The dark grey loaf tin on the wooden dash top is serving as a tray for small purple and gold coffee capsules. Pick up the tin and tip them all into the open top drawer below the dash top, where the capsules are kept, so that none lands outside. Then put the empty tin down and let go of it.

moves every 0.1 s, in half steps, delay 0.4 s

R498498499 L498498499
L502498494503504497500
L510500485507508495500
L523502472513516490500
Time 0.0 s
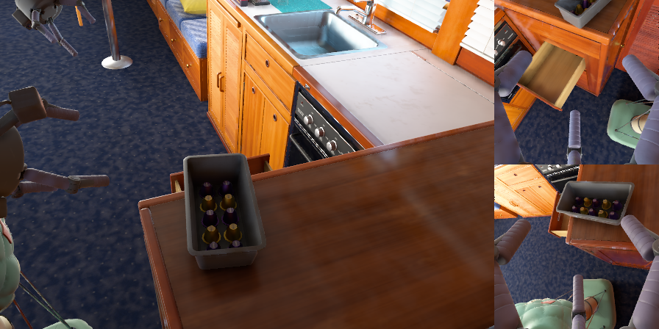C540 R448579348554554565578498437102e340516341 L403591467573550453462472412102e291521456

L536506460521524487500
L544508450525530482500
L549510444528534482496
R497496497 L550510443529536480500
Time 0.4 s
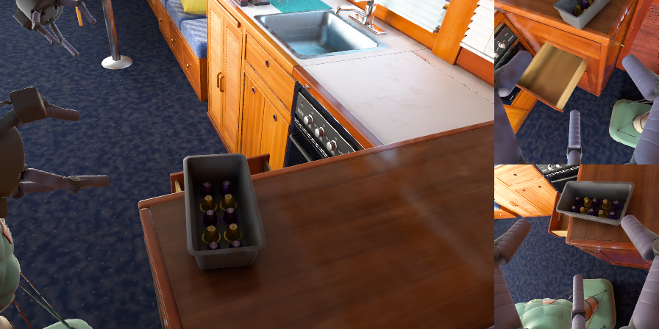C540 R448579348554554565578498437102e340516341 L404591465572550452460475412102e292521456

L551512441529536480493
L550512443529536480500
L550512443529536480496
L550512443531536479500
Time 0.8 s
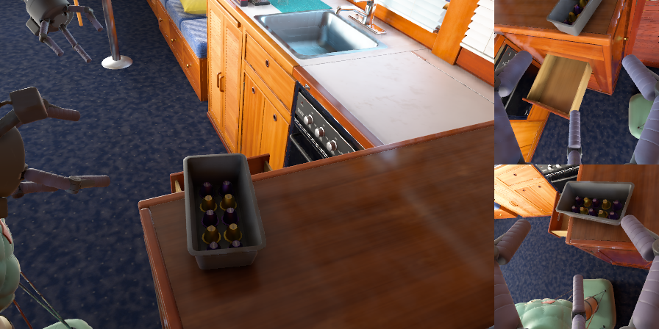C540 R448579348554554565578498437102e340516341 L411593458568551448444491418102e297522459

R497498500 L550514443529536477496
L550514443528538479500
L550514443528536479495
L550516443529536480500
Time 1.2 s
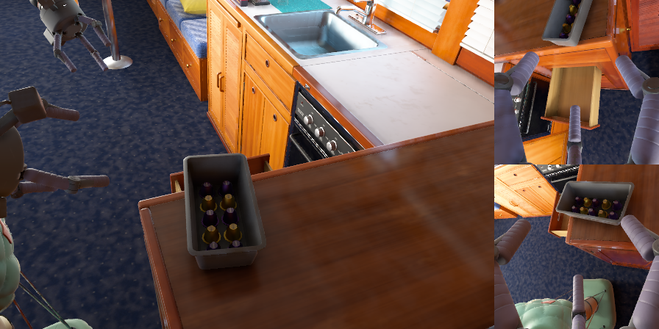C540 R448579347554554565578498437102e340516341 L420596449563553443429510431091e306523461

L550516443531536479496
L549516444531536479500
L549516444531536479497
L549518444529536480500
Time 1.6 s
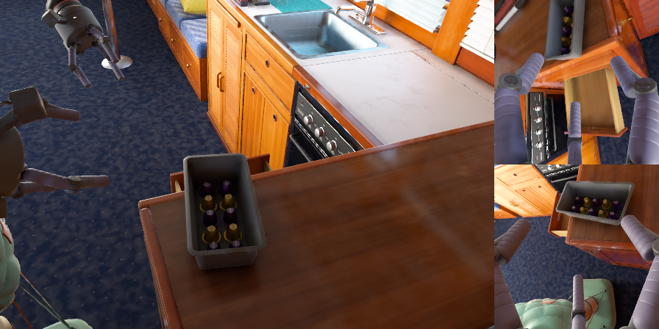C540 R448579348554554565578498437102e340516341 L428598440557555439418528450081e316525461

L549520444529536480497
L549520444528536479500
L549520444528536479500
L547522446531536479500
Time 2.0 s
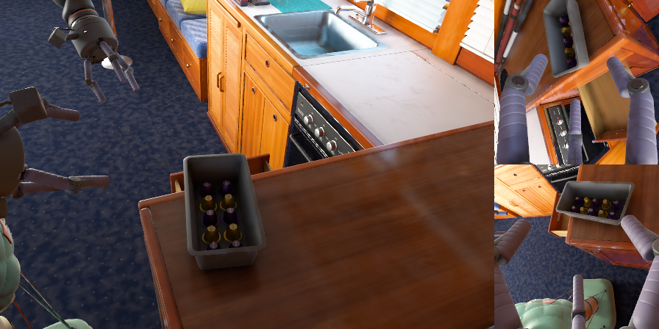C540 R448579347554554565578498437102e340516341 L437601431551560438415545473074e326527460

L547524446531536479500
L546524447531536479500
L546526447528536479497
L546528447528536479497
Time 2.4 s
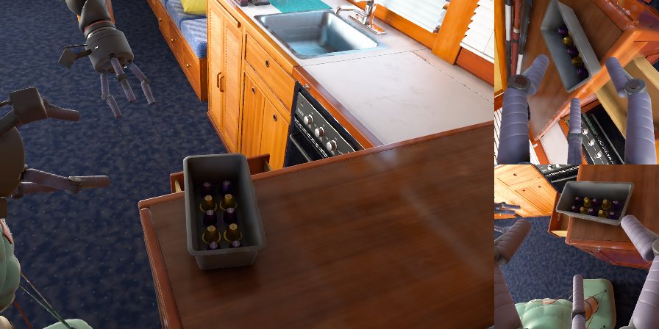C540 R448579347554554565578498437102e340516341 L445605422545564438417556498071e336529457

L543530448529536480497
L543534448529536480497
L542536449531536479500
L538540451528536479500
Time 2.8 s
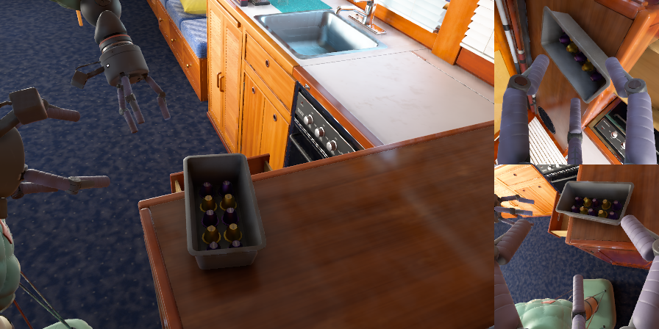C540 R448579347554554565578498437102e340516341 L453610414541570441426563524071e346533453

L534540456528534479500
L527536465524528484500
L519530474519522487500
L511518483512514492500
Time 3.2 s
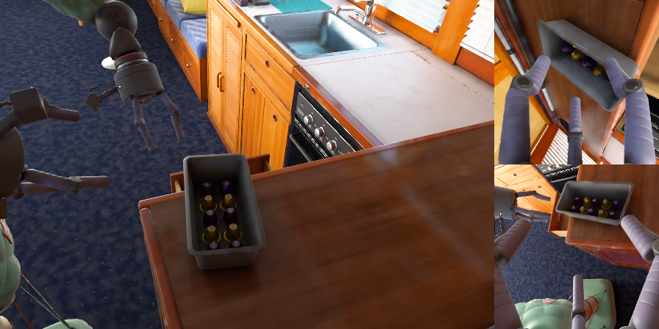C540 R448579347554554565578498437102e340516341 L460615405537575445441565548068e356537448

hold
hold
hold
hold
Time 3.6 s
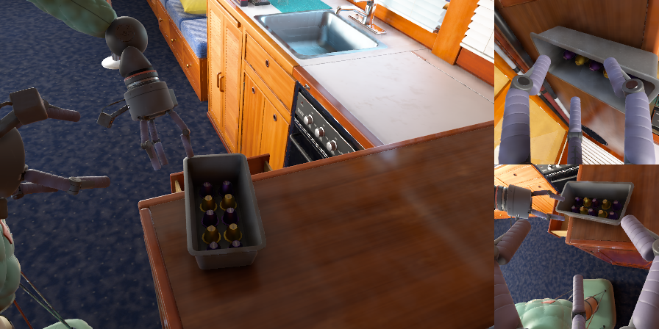C540 R448579347554554565578498437102e339516341 L465622400535578449455562564068e362541443

hold
hold
L493494502
L492494501
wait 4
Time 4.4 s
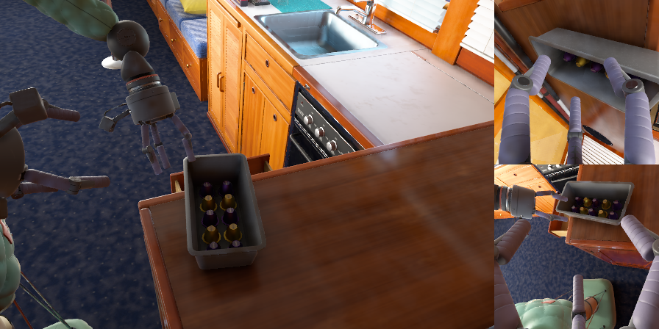C540 R448579347554554565578498437102e340516341 L466623399535579449457561566068e363542442

L502510494
L511524486
L520546473500500497500
L528560463
L532568459
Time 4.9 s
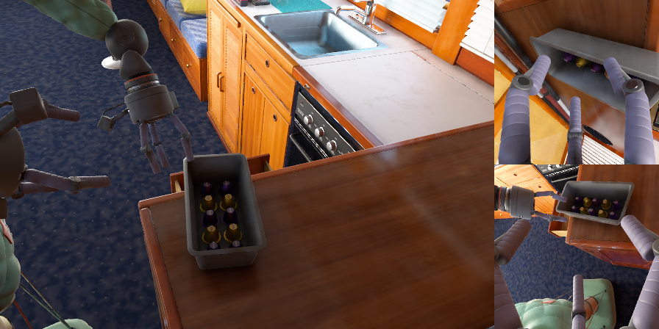C540 R448579347554554565578498437102e340516341 L465622399535579449457561566068e363542442

L532566459
L528558463
L524550468501500498488
L518538476
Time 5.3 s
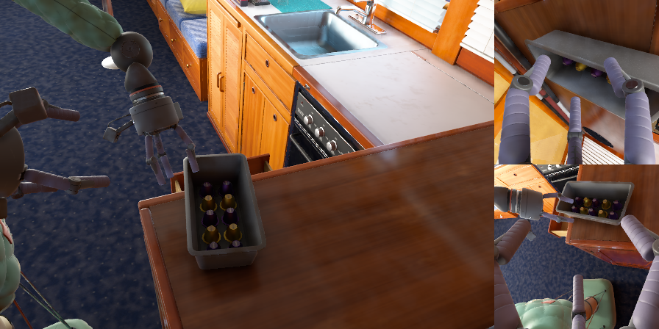C540 R448579347554554565578498437102e340516341 L468628395535579449457562566068e367545440

L511526480
L506514489
hold
L498500499
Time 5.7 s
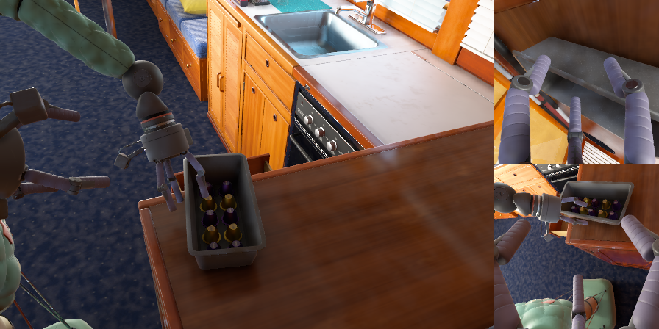C540 R448579347554554565578498437102e339516341 L473639389536579449458562566068e374553436

L497498500500500500460
L497498500500500500460
L497496500500500500460
L497496500500500500468
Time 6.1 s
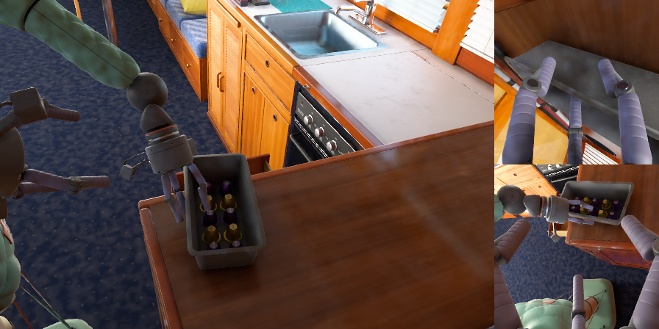C540 R448579347554554565578498437102e339516341 L475643387536579450458562567056e376556434

hold
hold
hold
hold
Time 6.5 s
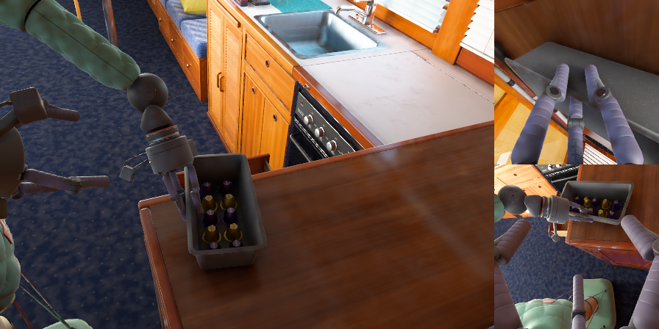C540 R448579347554554565578498437102e339516341 L475643387536579450458562567019e376556434

L497494500
L497484500
L497472500
L497450500
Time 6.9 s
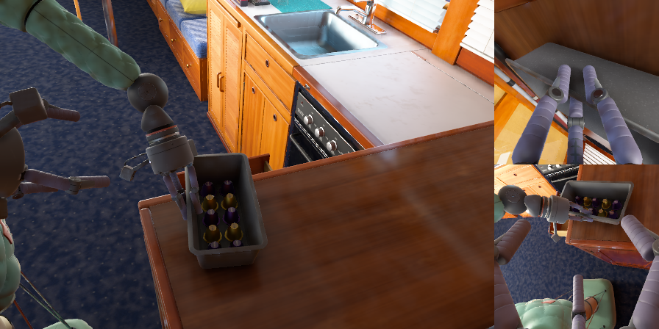C540 R448579347554554565578498437102e339516341 L475643387536579450458562567018e376556434

L496432502
L499426502
L497430503
L497452503
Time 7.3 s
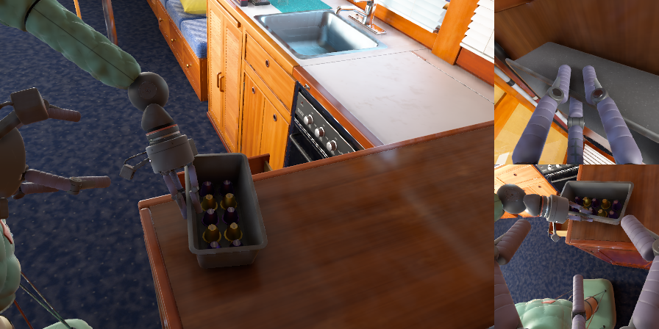C540 R448579347554554565578498437102e339516341 L475642387535579450457561566018e376556434

L497470503
hold
hold
L496490502499500494500
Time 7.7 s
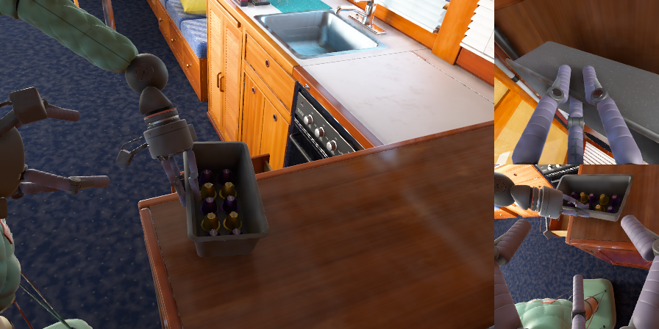C540 R448579347554554565578498437102e339516341 L475632387534579450457561566018e374552434

hold
L496492502
hold
L496490505501500496500
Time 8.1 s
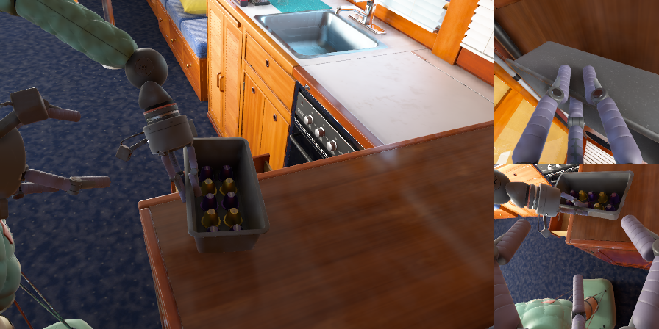C540 R448579347554554565578498437102e339516341 L475630387534579450457561566018e374551434

L493484515502496494500
L490476534501488496500
L483464561501478498500
L480454587500468500500
L479450607499460502500
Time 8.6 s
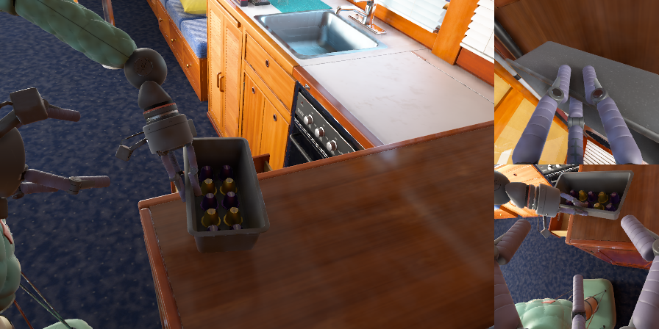C540 R448579347554554565578498437102e339516341 L475630387535579449457562566018e373551434

L481452617497454503500
L487460619496452505500
L494468617496450505500
L501478612496450505500
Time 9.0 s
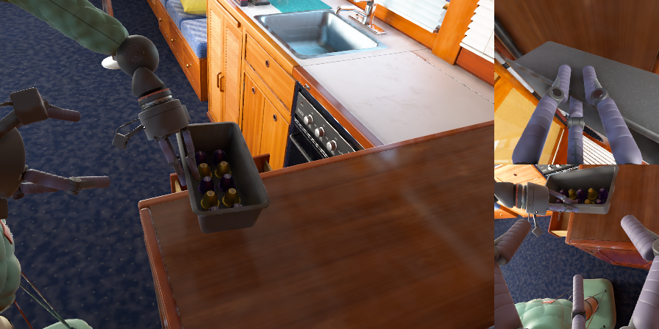C540 R448579347554554565578498437102e339516341 L473626396541579454449561560018e369546437

L506488606496450505500
L512498601495450506500
L518510595492450506500
L525520589492450506500
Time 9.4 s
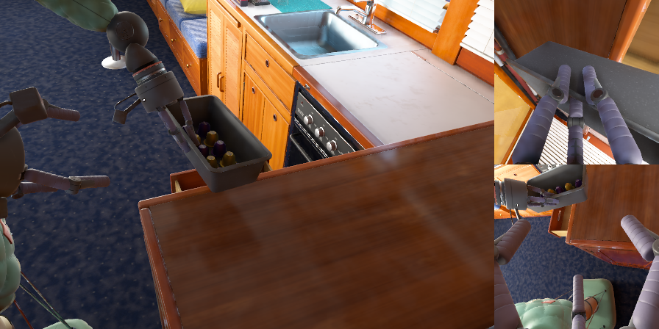C540 R448579347554554565578498437102e339516341 L472621415549580464432560542018e361541445

L532530581491450505500
L537540575489450507500
L540548567486452507500
L544558563485452506500
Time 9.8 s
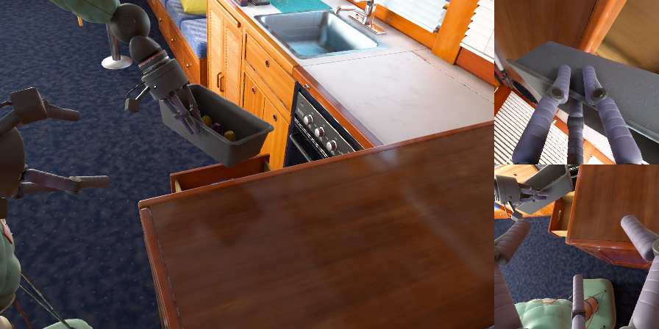C540 R448579347554554565578498437102e340516341 L474622431553581475421558519018e360540449

L547564557482452506500
L549570551481454505500
L551576545479454503500
L552580541477456502500
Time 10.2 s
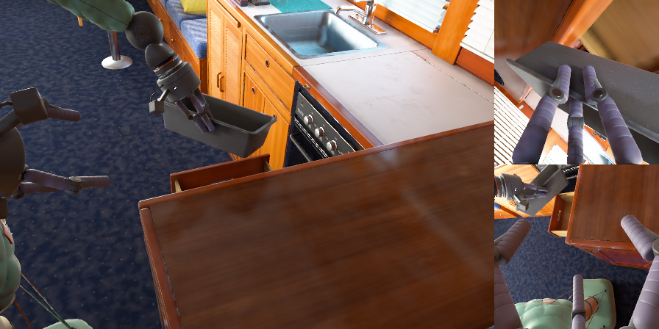C540 R448579347554554565578498437102e340516341 L481629442554582484416554492018e365546452

L553582536475456502500
L551584532472458500500
L550586528470460499500
L546586525468460497500
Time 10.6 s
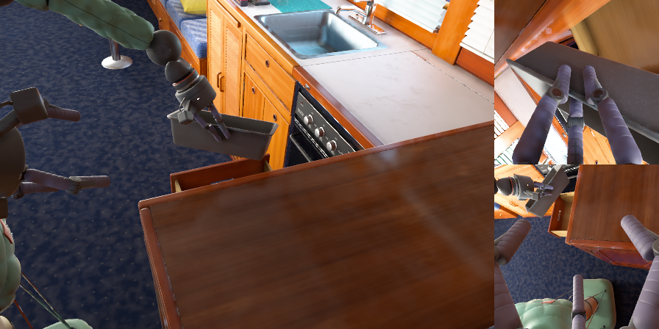C540 R448579347554554565578498437102e339516341 L489641450555583488420548465018e373556454

L543584523467462496500
L542582522465462495500
L537578521465464492500
L533574520464466491500
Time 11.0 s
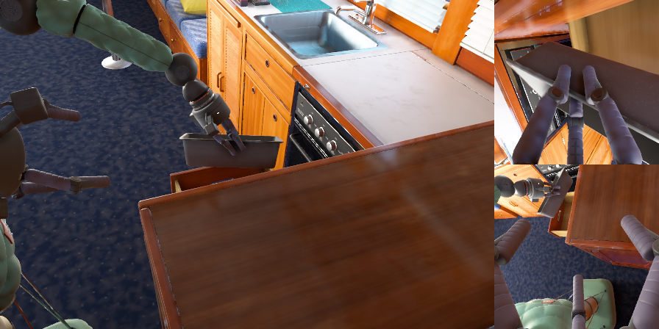C540 R448579347554554565578498437102e339516341 L498656455557581487431539440018e381571455

L527570517465468489500
L523564516463468488500
L517560517465470486500
L513556516466472485500
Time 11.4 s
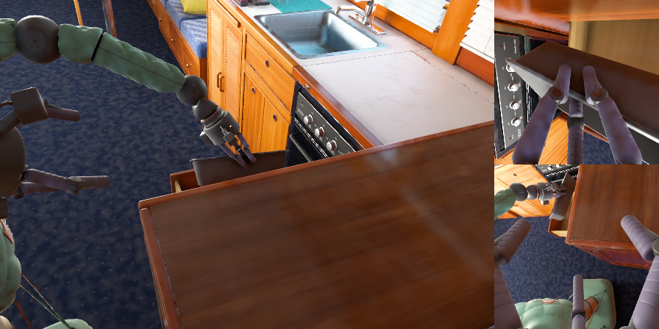C540 R448579347554554565578498437102e339516341 L506670459562576483446527420018e387587456

L507550516466474482500
L503546515466474482500
L499540517467476480500
L494536516465476479500
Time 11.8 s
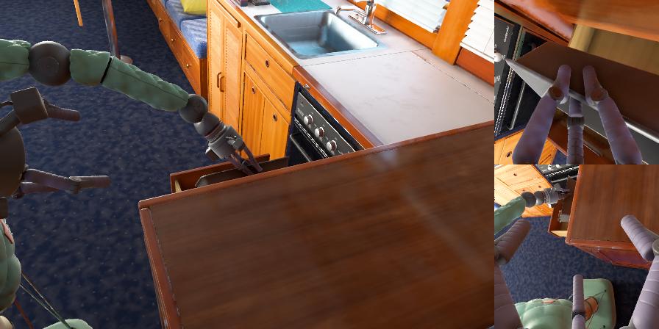C540 R448579347554554565578498437102e339516341 L510681461571568480462513408018e388602458

L490532518467478478500e475582495
L486528517468478476500e474576494
L483524520466478475500e473572495
L481520520468478473500
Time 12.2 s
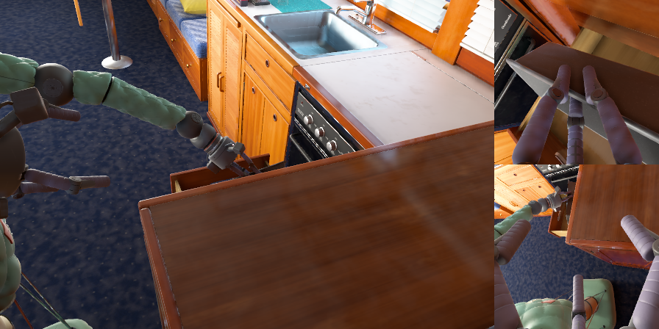C540 R448579347554554565578498437102e339516341 L512689464580557479476498403018e387615458

L477516522469478472500e468572489
L474510522470480470500e470562493
L471506523469480469500e473550498
L468504523469480469500e479540503
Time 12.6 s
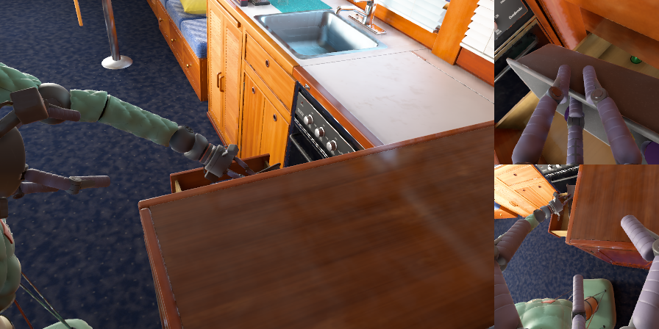C540 R448579347554554565578498437102e339516341 L511695467588542480486483402018e382628456

L466502526469480469500e477538502
L462496531470480467500e479530506
L459492531470480465500e482526509
L453488531469480462500e487522513
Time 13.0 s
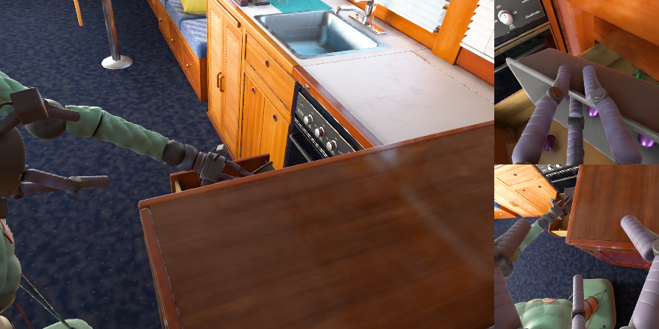C540 R448579347554554565578498437102e339516341 L507698470596525485493469405018e377638455

L451482534471480460500e490518515
L449478536471480460500e493522512
L448474538473482460500e493520512
L455474530478484464500e496520507
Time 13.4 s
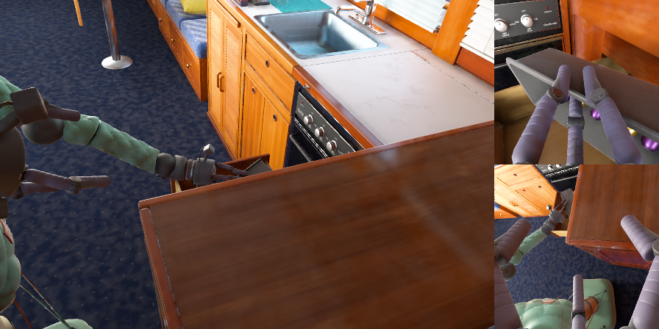C540 R448579347554554565578498437102e340516341 L502698475600505493497455411018e374643456

L463476526483488470500e498518506
L474482515e497510503
L485484509493496489500e498508499
hold
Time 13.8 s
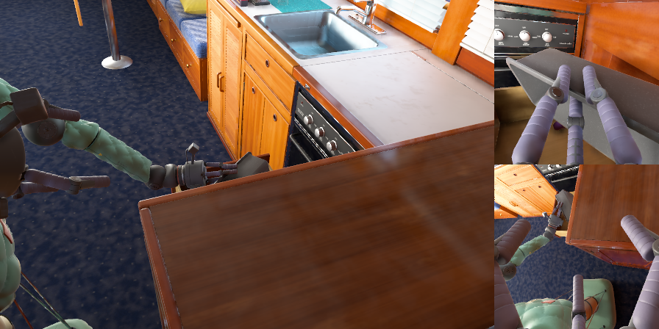C540 R448579347554554565578498437102e340516341 L495696480599484505495443418018e372646458

hold
hold
hold
hold
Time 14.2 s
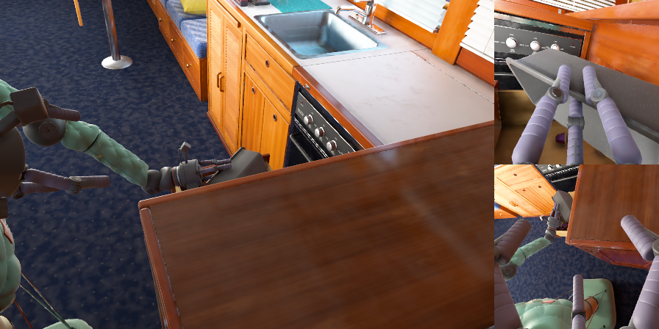C540 R448579347554554565578498437102e340516341 L491694483597476510493439421018e372647459

hold
hold
hold
hold
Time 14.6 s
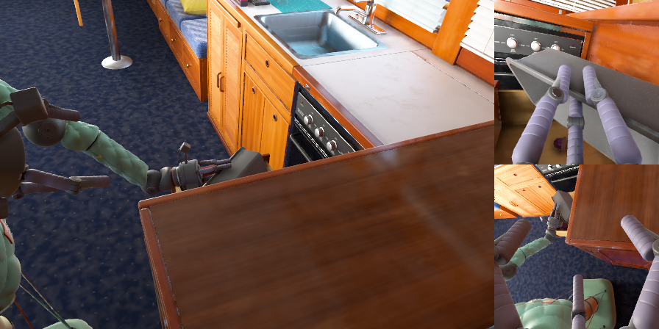C540 R448579347554554565578498437102e340516341 L491694483596476510493439421018e372647459

hold
hold
hold
hold
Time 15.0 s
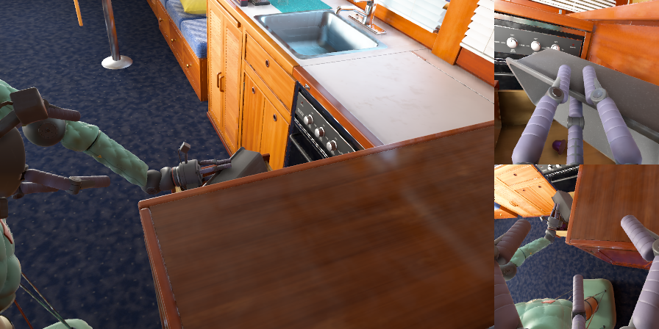C540 R448579347554554565578498437102e340516341 L491694483596476510493439421018e372647459

hold
hold
hold
hold
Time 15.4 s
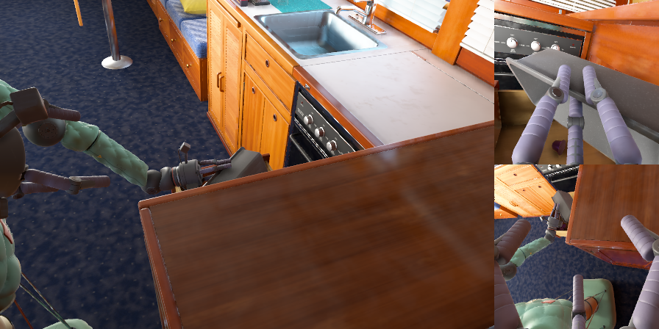C540 R448579347554554565578498437102e340516341 L491694483596476510493439421018e372647459

hold
hold
hold
hold
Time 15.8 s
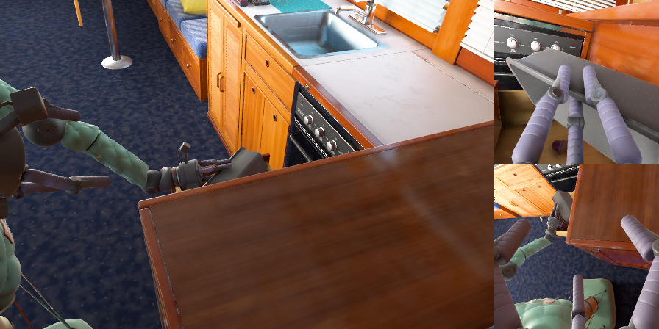C540 R448579347554554565578498437102e340516341 L491694483596476510493439421018e372647459

hold
hold
hold
L494474501500504500500
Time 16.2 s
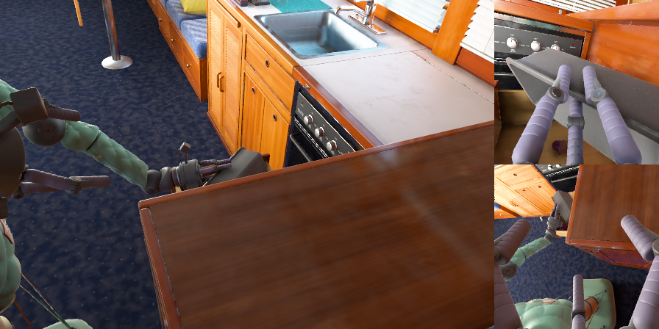C540 R448579347554554565578498437102e340516341 L491694483596476510493439421018e372647459

L493454499502508504500
L492432501507510511500
L490420497510512516500e501372552
L489414494512514520500e503358557
L489400488516518524500e498344556
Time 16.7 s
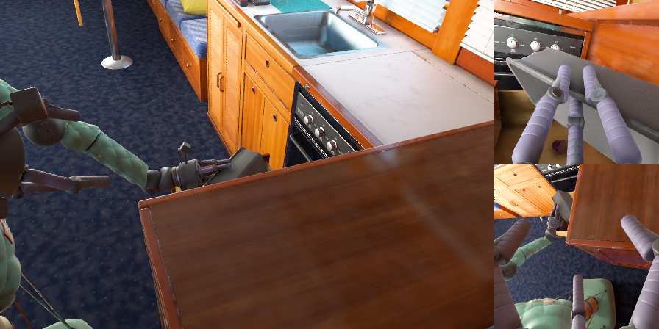C540 R448579347554554565578498437102e340516341 L491694482597476510493439421018e372647459

R496496499 L489390485520522527500
L488382480523524529500
L489380475527526530500
L493382468529526531500
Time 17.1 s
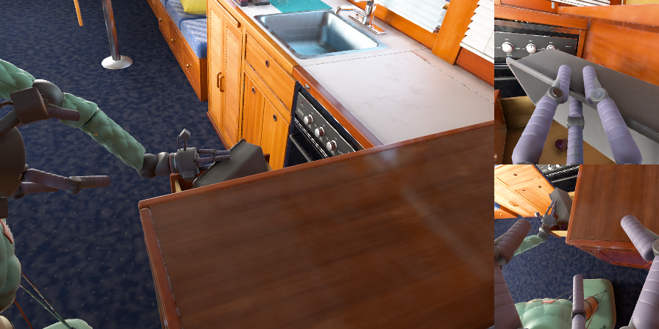C540 R448579348554554565578498437102e340516341 L490684482599485503494442419018e372628467

L495386462530526530500
L496390458531526528500
L497394453532528527500
L498398449534528525500
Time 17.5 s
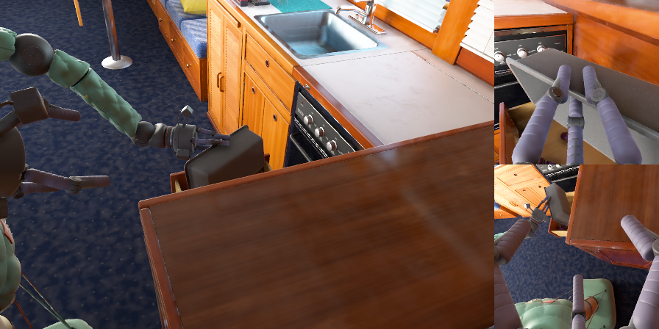C540 R448579347554554565578498437102e340516341 L489667480599503490492451413018e370601474

L500404443534528525500
L501410439535528524500
L502414434536528522500
L503420430537530521500
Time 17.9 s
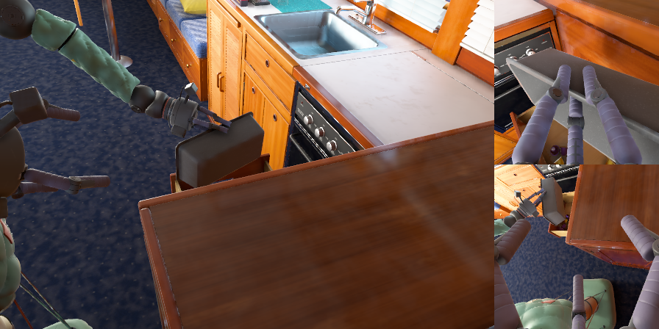C540 R448579347554554565578498437102e340516341 L488651473595523477486465407018e366579473

L504426426537530518500
L504432423538530516500
L504436417538530513500
L503442414539530512500
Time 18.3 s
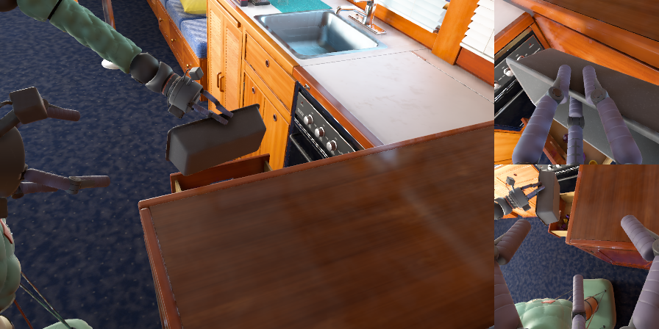C540 R448579347554554565578498437102e340516341 L489638464586541469475480405018e365563470

L503448412539532512500
L503454409541532510500
L501460408539532509500
L501466405539532506500
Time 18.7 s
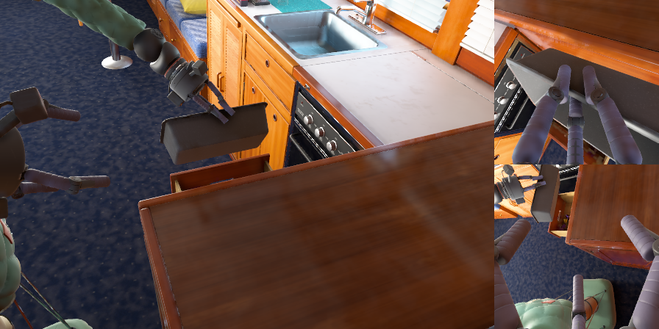C540 R448579347554554565578498437102e340516341 L490628451575556465460496408018e367553464

L499470403540532505500
L498476402540534502500
L499480401541534500500
L498488399540534499500
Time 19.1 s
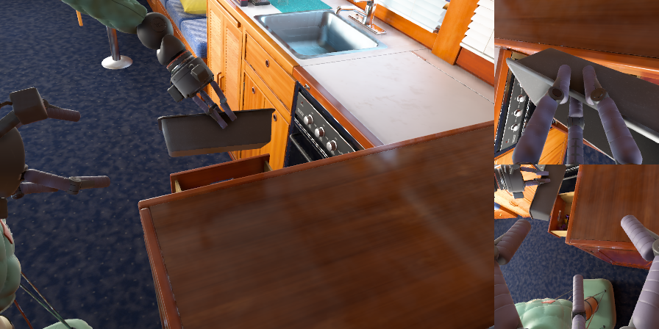C540 R448579347554554565578498437102e339516341 L491621437565568466444512418018e369548455

L498490399540534499500
L496498398539534496500
L495502397539536496500
L495508397539536493500
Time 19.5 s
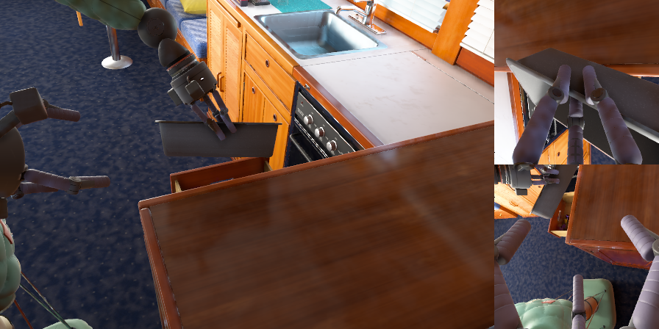C540 R448579347554554565578498437102e339516341 L491618421557577471430527434018e372546444

L495514397539536491500
L495520400537536489500
L495528400537536487500
L496536401536536485500
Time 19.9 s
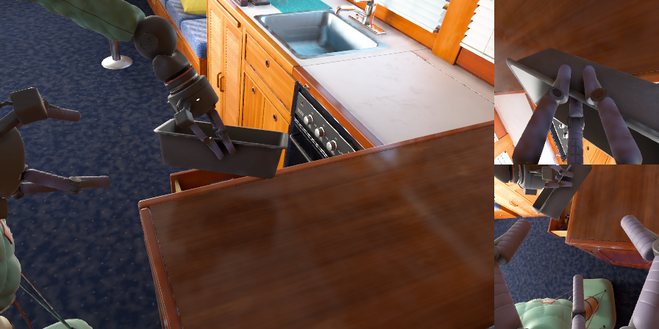C540 R448579347554554565578498437102e339516341 L492618405553582477420540455018e375547433

L498544402535536482500
L498554408532534483500
L496562417530532483500
L497562435523526485500
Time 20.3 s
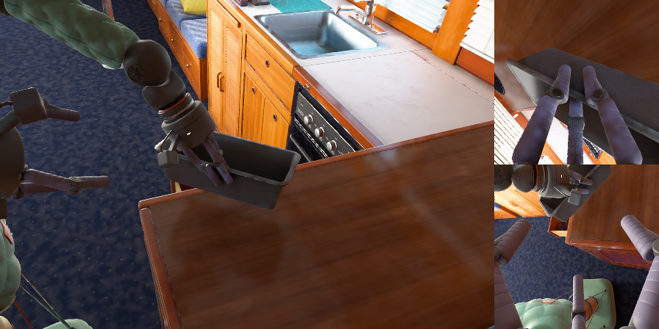C540 R448579347554554565578498437102e339516341 L491623388553583483416550481018e377549422

L497556456517518488500
L496544473
L496532486505506497500
L495518493
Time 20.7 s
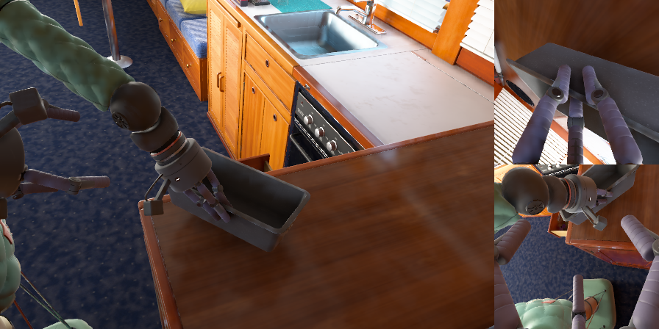C540 R448579347554554565578498437102e339516341 L492632373557581487419558506018e379554412

hold
hold
hold
hold
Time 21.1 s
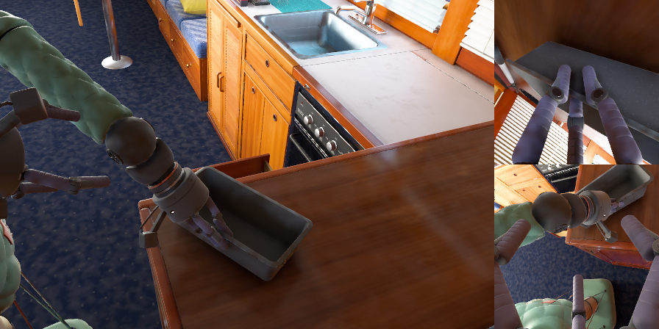C540 R448579347554554565578498437102e339516341 L492641367560579487423561517018e381559408

L496502502499500502540
L496500502499500502540
L496500502499500502540
L496498502500500500540
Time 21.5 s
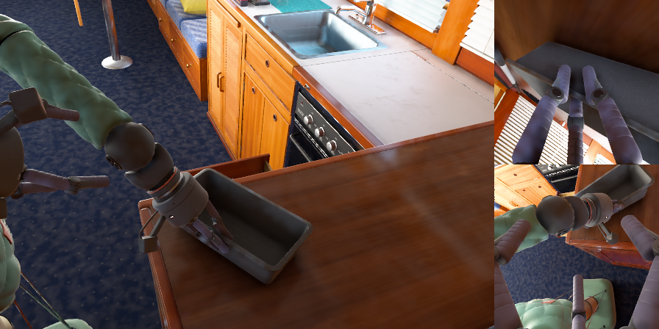C540 R448579347554554565578498437102e339516341 L492642367560579488423562518018e381560408

L496496502500500500540
L496496502500500500537
hold
hold
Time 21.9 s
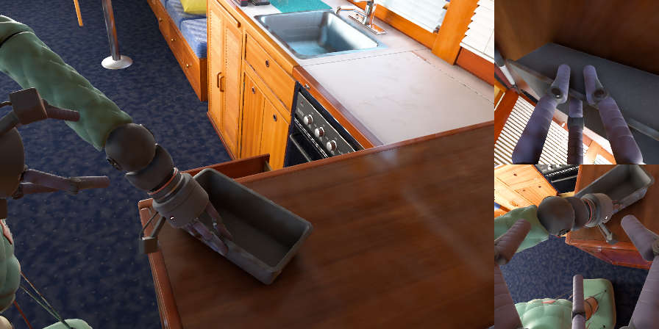C540 R448579347554554565578498437102e339516341 L492642367560579487423561518024e381560408

hold
hold
L492492501
L483480502
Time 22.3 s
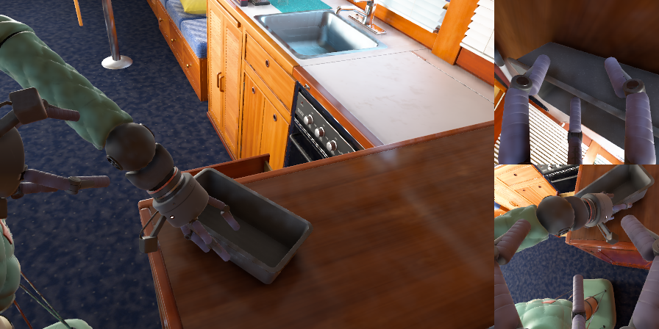C540 R448579347554554565578498437102e339516341 L492642367560579487423561518068e381560408

L471462504
L455442510
L443424512500500500534
L436414515
L434408513
L434410513
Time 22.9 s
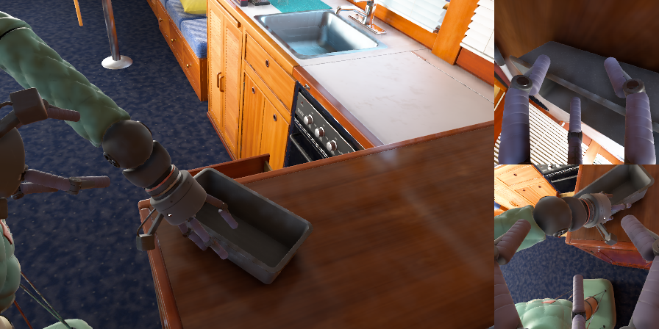C540 R448579347554554565578498437102e339516341 L491640367560579487423561518068e380558408

L441416511
L451430509
L466450506
L479470503
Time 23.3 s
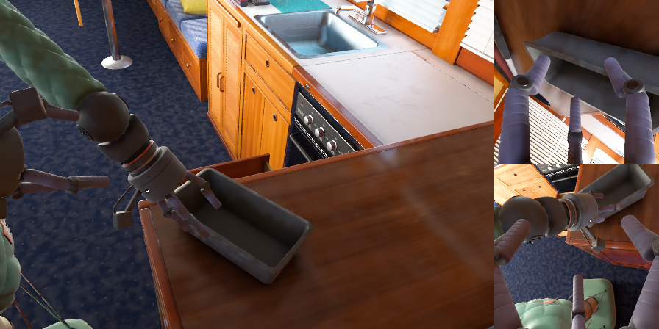C540 R448579347554554565578498437102e339516341 L482628369561579487423562518068e372546412

hold
hold
hold
hold
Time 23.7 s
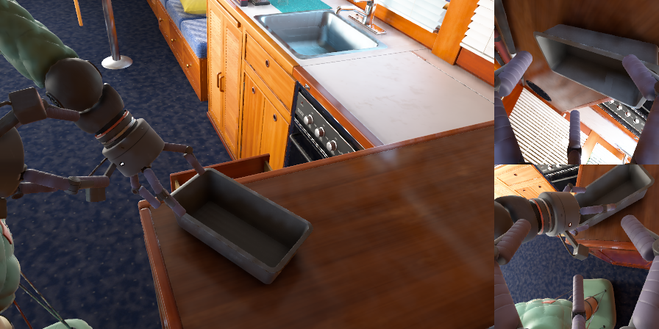C540 R448579347554554565578498437102e339516341 L474617371560579487423562518102e364537415

hold
hold
hold
hold
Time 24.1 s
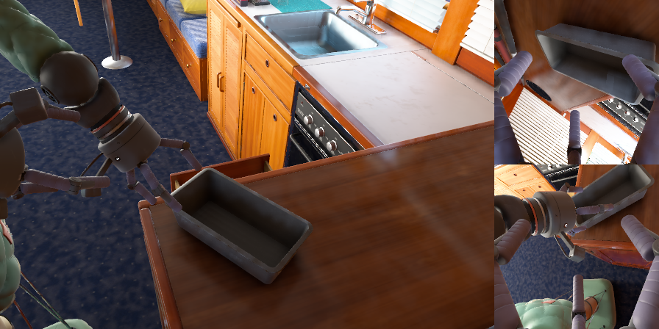C540 R448579347554554565578498437102e339516341 L473615371560579487423561518102e363536415

hold
hold
hold
hold
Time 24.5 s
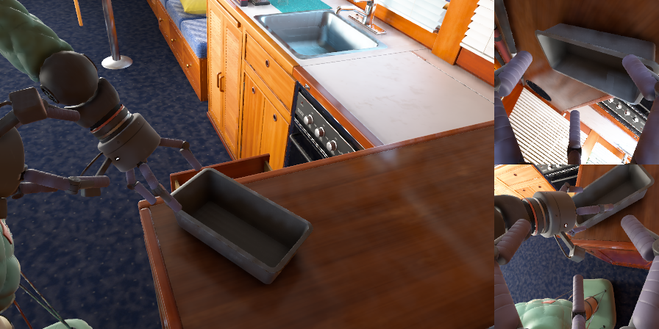C540 R448579347554554565578498437102e339516341 L473615371560579487423561518102e363536415

hold
hold
hold
hold
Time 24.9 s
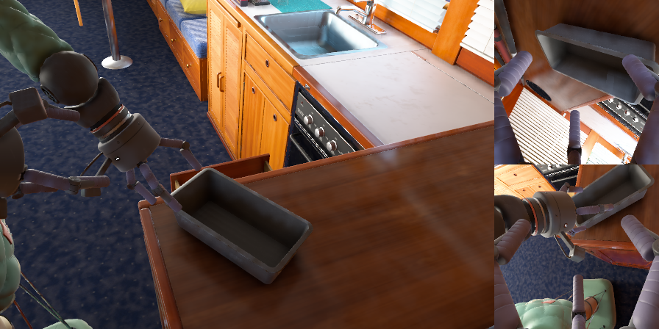C540 R448579347554554565578498437102e339516341 L473615371560579487423561518102e363536415

done
